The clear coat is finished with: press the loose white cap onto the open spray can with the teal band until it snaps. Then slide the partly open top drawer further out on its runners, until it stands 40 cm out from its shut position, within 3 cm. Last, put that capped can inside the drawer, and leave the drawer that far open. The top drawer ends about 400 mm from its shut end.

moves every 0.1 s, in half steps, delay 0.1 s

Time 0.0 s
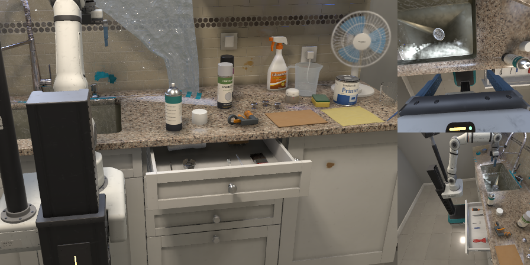C523 R398596671500600500598500518110e409537579

hold
R508502502
R520508503
R541518508
R567528513
R586536518
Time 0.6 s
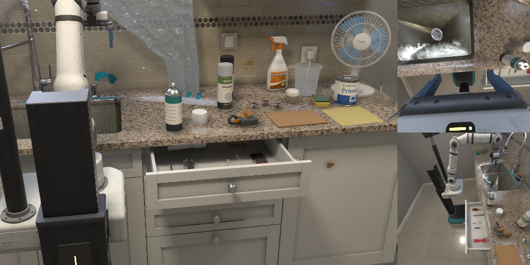C523 R406600673500600500598500518110e411538580

R598540519
R602542520
R604544520
R604542520
R604542520
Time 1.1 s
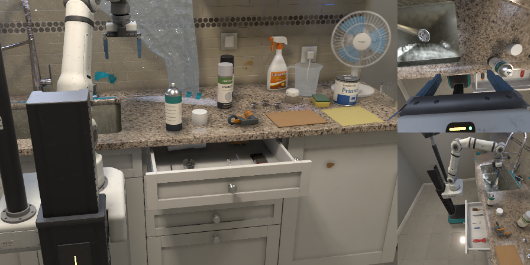C523 R433611679499600499598501518110e419541588

R604542520
R604544520
R604544522500498498500
R602542520
R602542520
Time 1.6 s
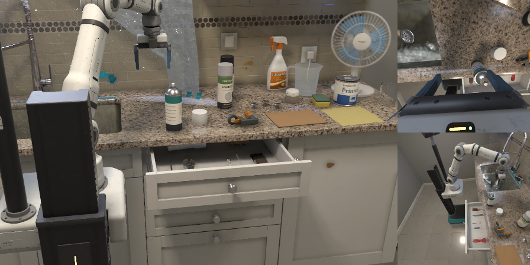C523 R460622684500600499598500519110e430548598

R602542520
R602548522
R598554521
R591564517
R583572515502500499500
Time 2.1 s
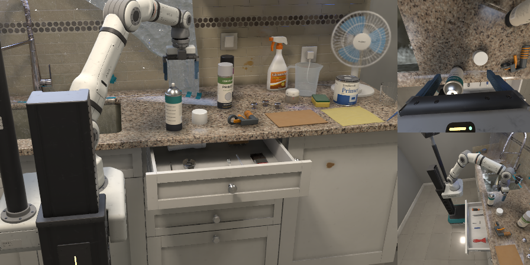C523 R486636690500600499598500519110e445560609

R571580514
R557582512
R539568508
R524546504
R510522501
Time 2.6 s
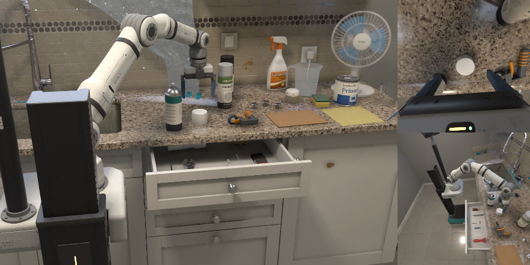C523 R500654693500600500598500519110e454572616

R502508500
hold
R500500500
R500500500500500500482
R500508500
R498518500
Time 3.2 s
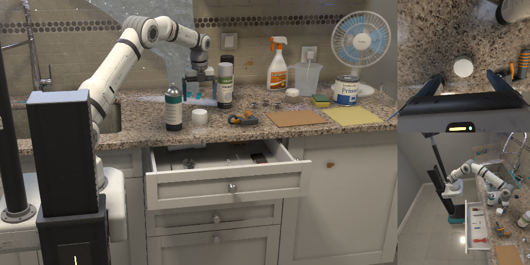C523 R500656693500600500598500519110e454572616

R499540498
R500562498
R500572498
R500570498
R500556498
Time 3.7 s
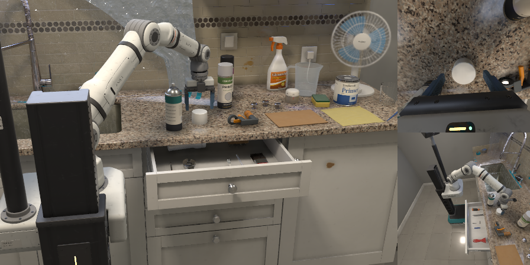C523 R500669693500600500598500519092e456577619

R500542500
R500524500
hold
hold
R500498500500500500460
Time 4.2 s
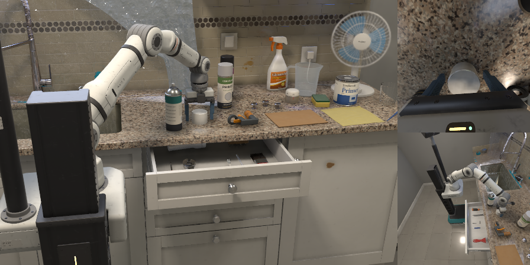C523 R500677692500600500598500519092e457579620

R500500500500500500460
R500500500500500500460
R500500500500500500460
R500500500500500500460
R500500500500500500460
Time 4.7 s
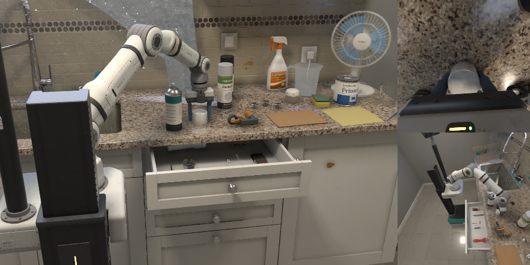C523 R500677693500600500598500519064e457579620

R500500500500500500490
R500500500500500500490
R500500500500500500490
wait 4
R500488500
R500472500
R500444498
R500422498
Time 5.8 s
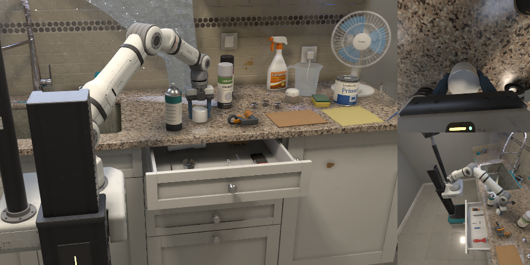C523 R500671693500600500598500519064e456577619

R499404498
R498394500
R498390500
R498392500
R495392497
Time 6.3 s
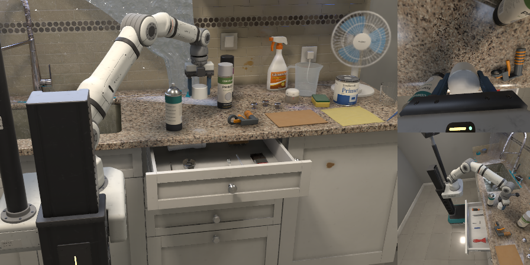C523 R500644692500600500598500519064e453569614

R488396489
R471404474
R452420461
R433446446
R423470437
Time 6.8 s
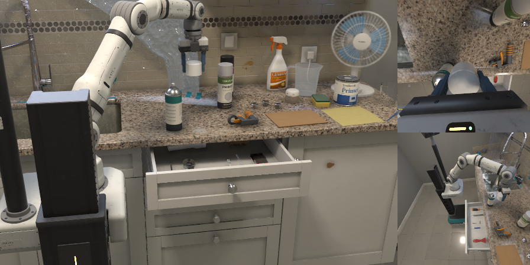C523 R490622684501600501598499519064e445556603

R423488437
R431498446
R450502461
R469502476
R486500488
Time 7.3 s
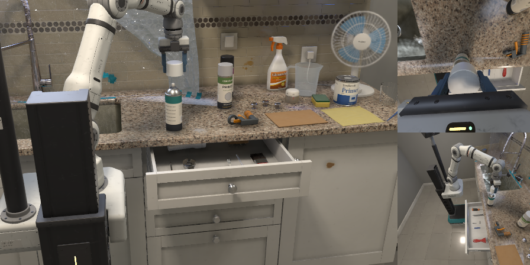C523 R475621672500600500598499519064e434544590

hold
hold
hold
R500510498
R501522496
R503540497
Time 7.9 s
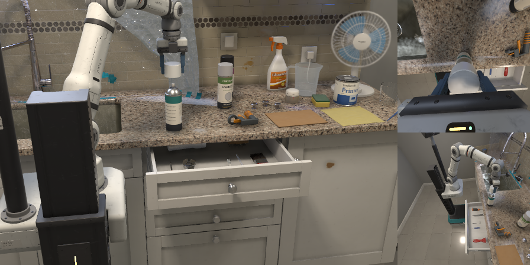C523 R475623671500600500598500519064e434544590

R503552497
R500556498
R500554500
R500544500
R500532500
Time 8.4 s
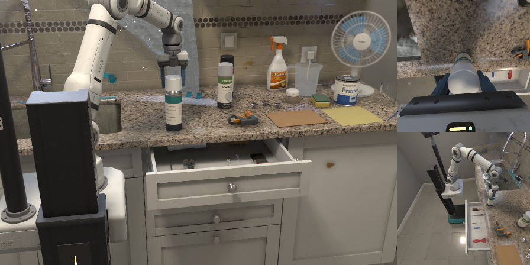C523 R475636671500600500598500519064e436546593

R500524500
R500520500
R500528500
R500534500
hold
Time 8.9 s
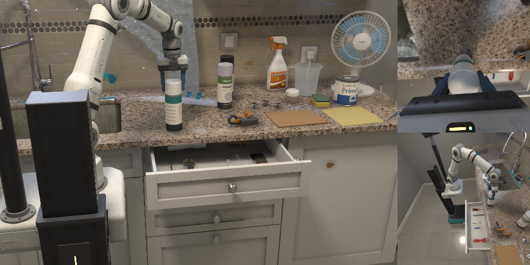C523 R475638671500600501598500519064e436546593

hold
R502526500
R500518500
R500506500
R500496500
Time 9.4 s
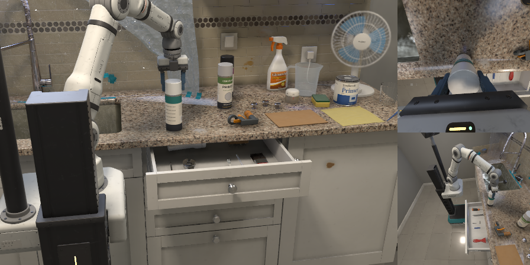C523 R475638671500600500598500519064e436546593

R500488500
R500480500
hold
hold
hold
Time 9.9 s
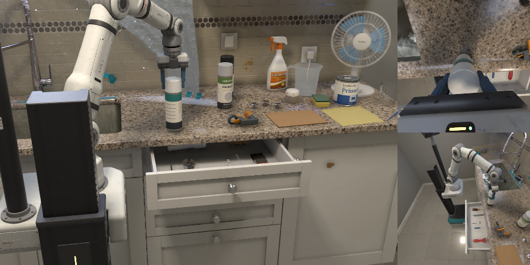C523 R475636671500600500598500519064e435546593

R500500498
R500504498
R500508500
R500508500500500500528
hold
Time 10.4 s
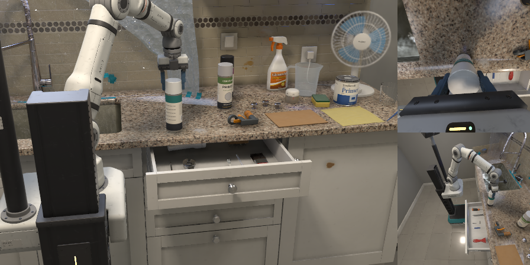C523 R475638671500600500598500519064e436546593

hold
hold
hold
hold
R500500498
R503498488
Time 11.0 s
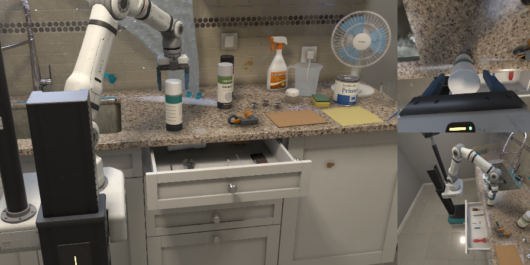C523 R475638671500600500598500519092e436546593

R504492474
R509486449
R516484428
R528488412504500501500
R540500407508500502500
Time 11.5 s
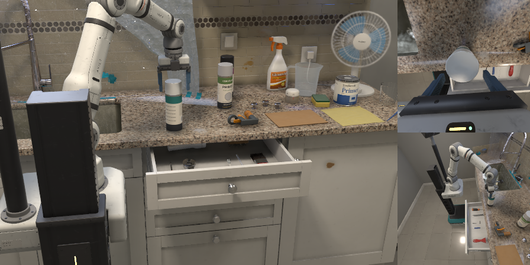C523 R478635659500600501598500519092e434541582

R551516412512500503500
R559530420514500501472
R565536423516500502500
R565536423516500502500
R565534423516500502500
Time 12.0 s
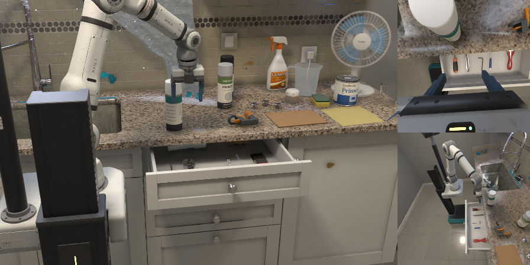C523 R493641637497599514598500519077e438538571

R564536425516500502500
R564536425516500502500
R564536425516500502500
R562538425516500502500
R562540425516500502500
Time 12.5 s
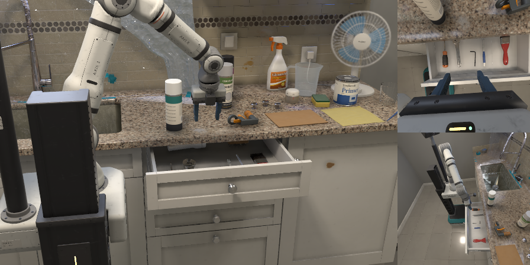C523 R510651617494596529598500519064e448540565

R561548429514500501500
R558556434514500501500
R550570440512500503500
R542580447510500502500
R535590457508500500500
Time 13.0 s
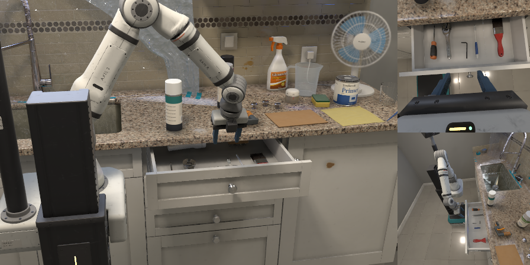C523 R525666600491591541598501519064e467549559

R527594466
R518592478502502500500
R510584486
R506562493
R503538497500500498500
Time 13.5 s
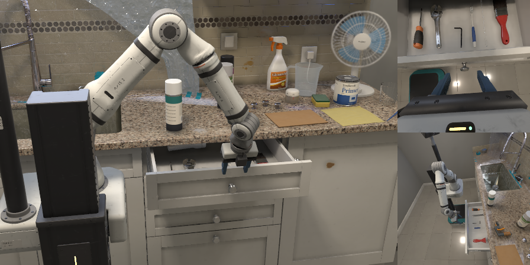C523 R531689593491589545598501519064e483562558

R500516498
R499506498
hold
hold
R499508506500500500496
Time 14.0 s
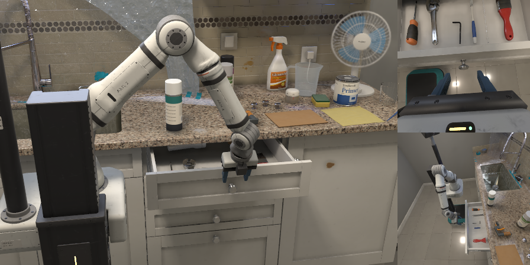C523 R531693593492589545598500519064e484563558

R498520510
R498538518
R496552526
R493556529
R493552527
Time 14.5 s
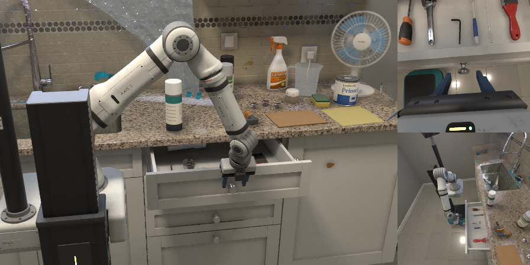C523 R530703598492589545598500519060e490570562

R497540520
R499526512
R499512506
hold
R500500500
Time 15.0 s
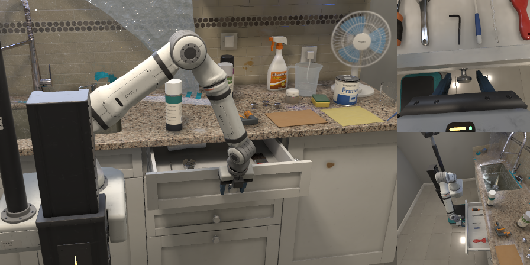C523 R529709601492589545598500519060e492574565

R500500500500502500460
R500500500500502500460
R500498500500500500460
R500498500500500500460
R500500500500500500460
hold
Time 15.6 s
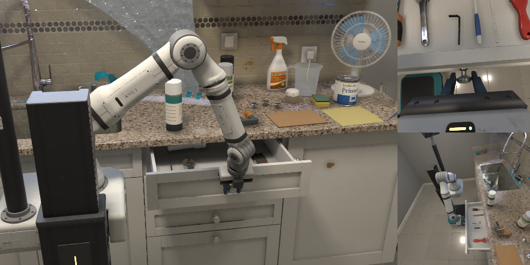C523 R529709601492589545598500518034e492574565

hold
hold
R501500490
R502500476
R506500450
R509500430
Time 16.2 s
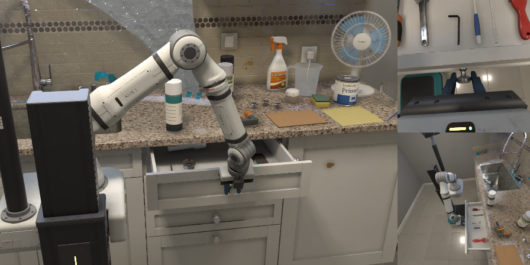C523 R530709598492589545598500518034e493574562

R512500419
R513500417
R513500417
R512500419
R512500420
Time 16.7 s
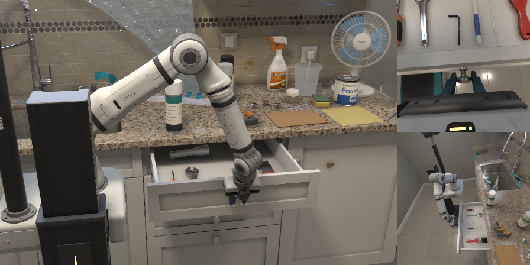C523 R534709578492589545598500518034e495575548

R512500427
R508500444
R505500464
R502500484
hold
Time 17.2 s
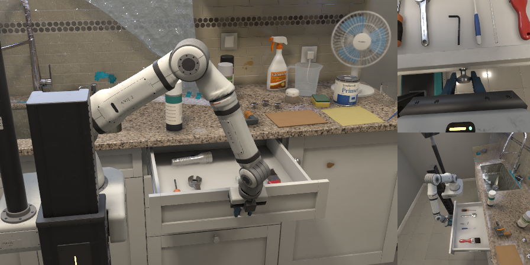C523 R536709564492589545598500518034e495576541

hold
hold
R500500498498500500524
hold
hold
hold
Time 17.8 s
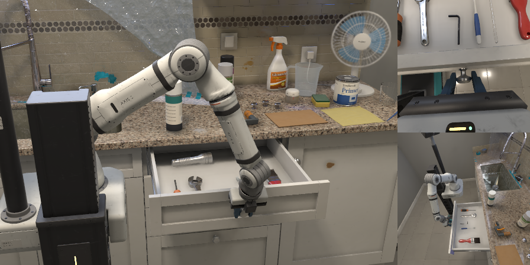C523 R536709564492589545598500518045e495576540

R500500502
hold
R500494498
R502482492
R501458488500500500540
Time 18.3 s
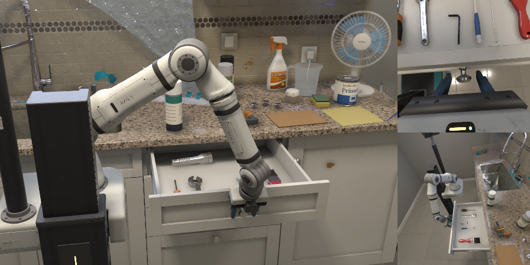C523 R536708563492589545598500518058e494575540

R500430485500500500540
R497408497500500500540
R490398516500500500540
R484396537502498500540
R477400552506498501534
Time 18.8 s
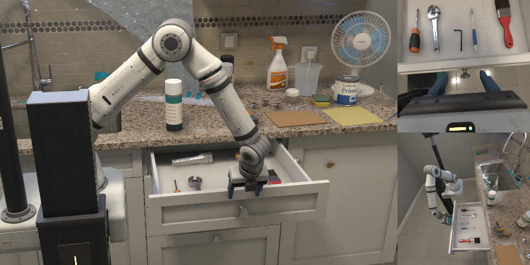C523 R535684565492589545598500518085e481560542

R467412566511496505500
R458426578517494506500
R450442591523494508500
R443456597527492507500
R440464600529492507500
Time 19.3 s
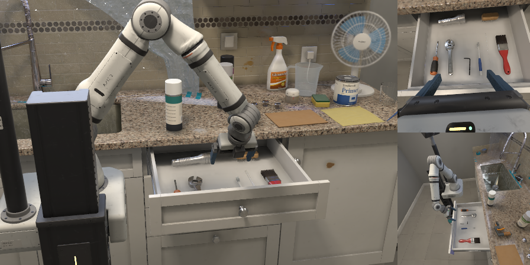C523 R522666586485580558597501523110e469550549

R440466600531492510500
R440466600531490510500
R440466600531490510500
R439464602531490508500
R438464600531492508500
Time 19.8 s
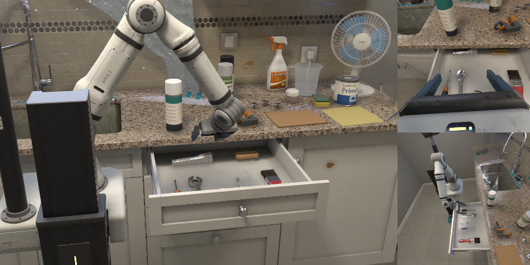C523 R506657612474561575595502532110e465548557

R440466600531492510500
R440468598531492510500
R442476601527492507500
R444488601523494506500
R448504600517494504500
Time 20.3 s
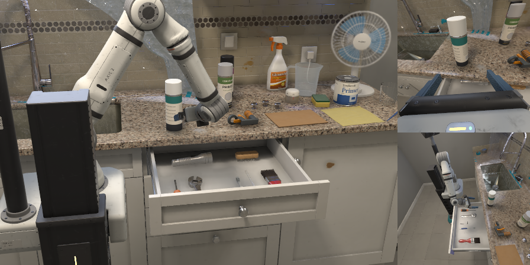C523 R490650638465540585592500538110e464549569

R456518592511496505500
R467522574
R479518550504500501500
R489512526
R498506510
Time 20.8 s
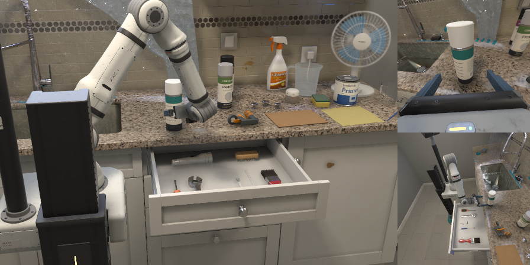C523 R482654655462534586592500540110e465553580

R500502502
hold
hold
R496502507500500500486
R493504519
R487508536
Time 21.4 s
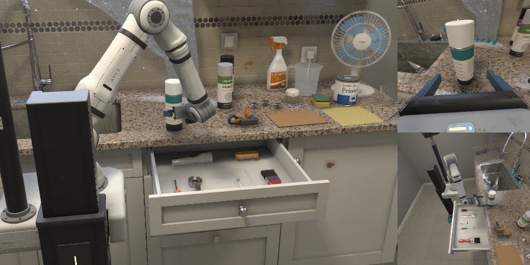C523 R481654657462534586592500540102e465554581

R481512549
R478516556
R478518556
R479518550
R481518545
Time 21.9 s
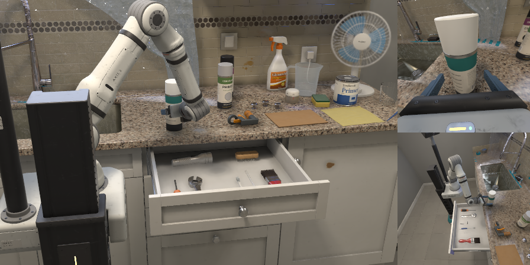C523 R475659671462534586591500540096e463557590

R485512533
R490508522
R496504509
hold
hold
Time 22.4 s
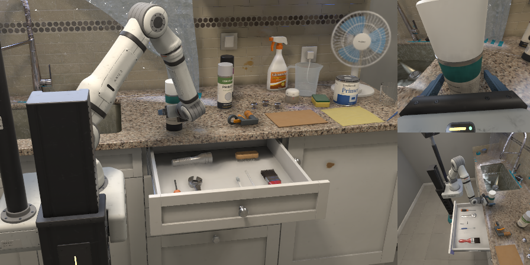C523 R473661676462534586592500540096e463559594

R500498500500500500460
R500498500500500500460
R500500500500500500460
R500500500500500500460
R500500500500500500460
R500500500500500500460
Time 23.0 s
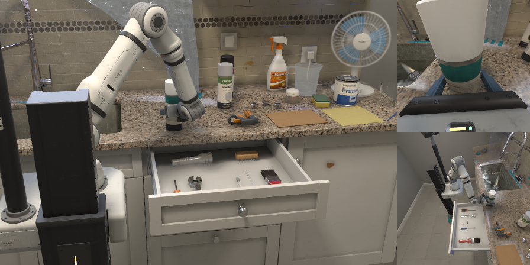C523 R473661676462534586592500540072e463559594

R500500500500500500460
R500500500500500500490
R500500500500500500490
R500500500500500500490
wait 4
R503488497
R504474491498502500500
R511454482494502499500
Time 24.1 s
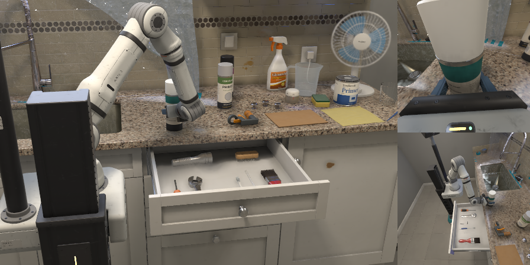C523 R473660676462534586592500540065e462558593

R515444473491502496500
R525458467481502493500
R530484462473502493500
R537500460469504492500
R537506458466504489500
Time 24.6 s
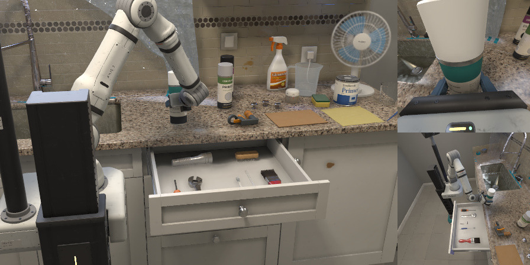C523 R479651668466550580592502538065e455549583

R538508456464504489500
R540508456464504489500
R540510456464504489500
R538508456464504489500
R536506455464504489500
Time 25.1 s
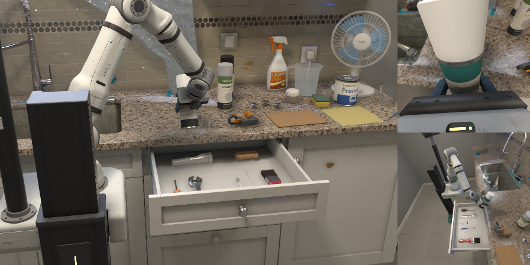C523 R490654656475576560594504533065e451545578

R538506456464506489500
R538508454464506489500
R538508454464504489500
R538506454463504491500
R536506454463504491500
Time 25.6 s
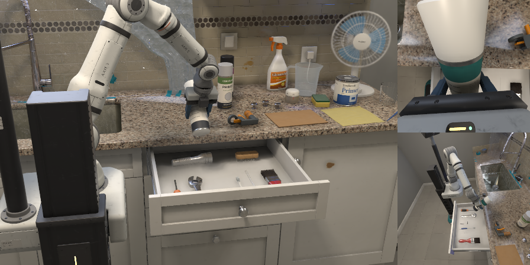C523 R500656644486594533596504528065e451545578

R536504454464504489500
R536504454462504488500
R536504454461504490500
R538504454463504491500
R536502454464504489500
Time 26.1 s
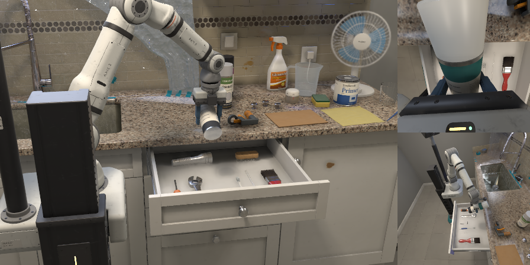C523 R510658632497600500597503522065e454548582

R535504453464504489500
R532514456465502491500
R530530462469502492500
R521552472477502494500
R513566483484502496500
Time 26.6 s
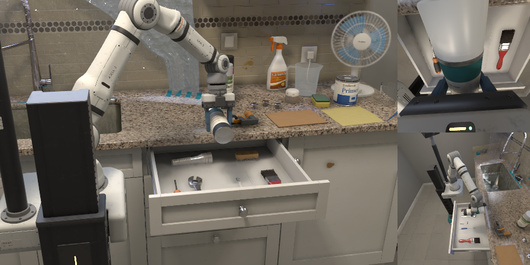C523 R520663621505596471598500519065e460554588

R504558491
R500538498
R498514500
hold
R500498500
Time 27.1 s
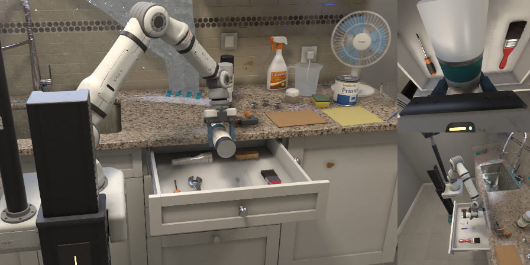C523 R521674619506594466598500518065e464559592

hold
R498500500
R498510500
R500526500
R500552500
R500578500
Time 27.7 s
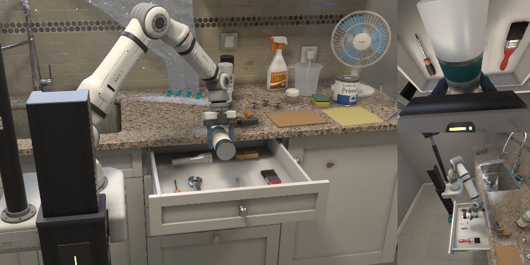C523 R521678619506594467598500518065e466562594

R498596500
R500602502
R497594512
R496578524
R493552537
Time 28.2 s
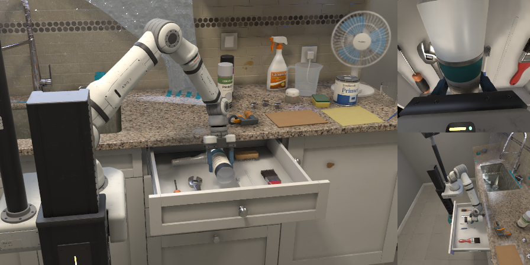C523 R520703621506594466598500518065e475577603

R492532541
R494522533
R496520517
R499510506
R500502502
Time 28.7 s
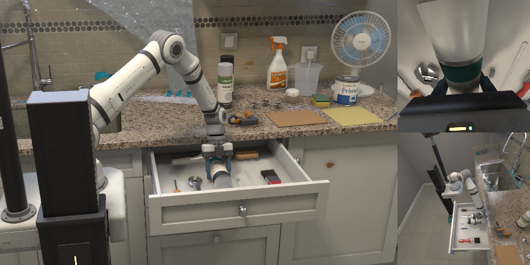C523 R519712628506594466598500518065e475583608

hold
hold
R500500500500500500517
hold
hold
hold
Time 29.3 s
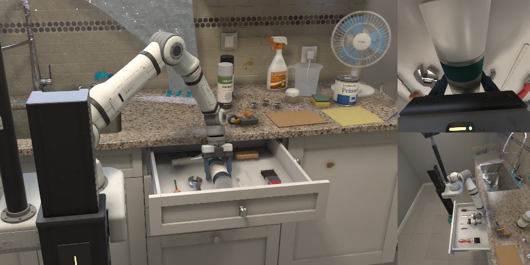C523 R519712628506594466598500518081e475583608

hold
hold
R500492498
R501480496
R500458492
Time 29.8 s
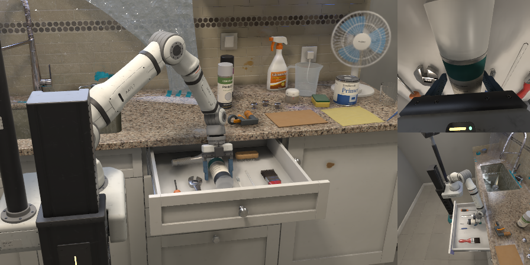C523 R519711628506594466598500518082e475582608

R501432486
R503410480500500500528
R505398472
R504394466
R507394463
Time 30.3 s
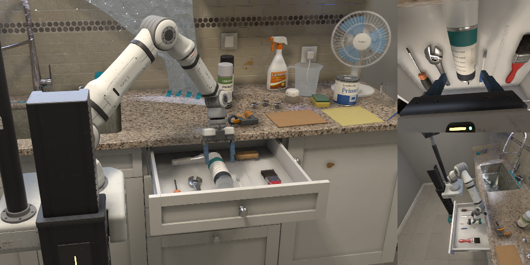C523 R520688622506594467598500518093e468566598

R505400462
R507408465
R505426470
R503448480
R503472488
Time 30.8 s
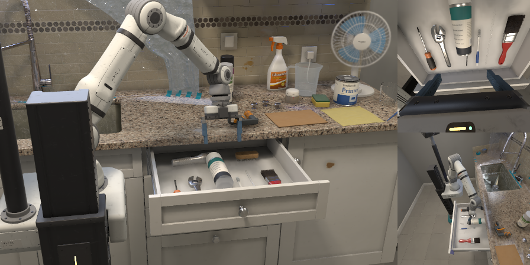C523 R521666614506594467598500518110e461554587

hold
hold
hold
hold
hold
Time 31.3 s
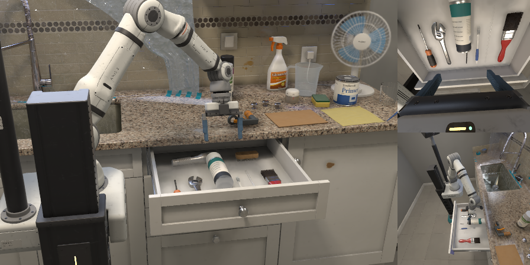C523 R522665614506594466598500518110e461554586

hold
hold
hold
hold
hold
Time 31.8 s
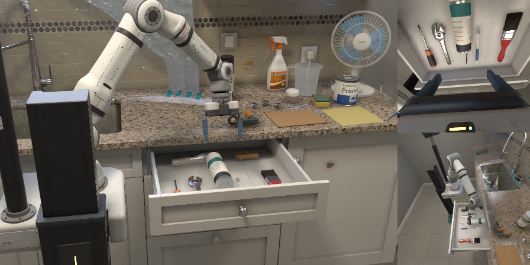C523 R522665614506594466598500518110e461554586

done
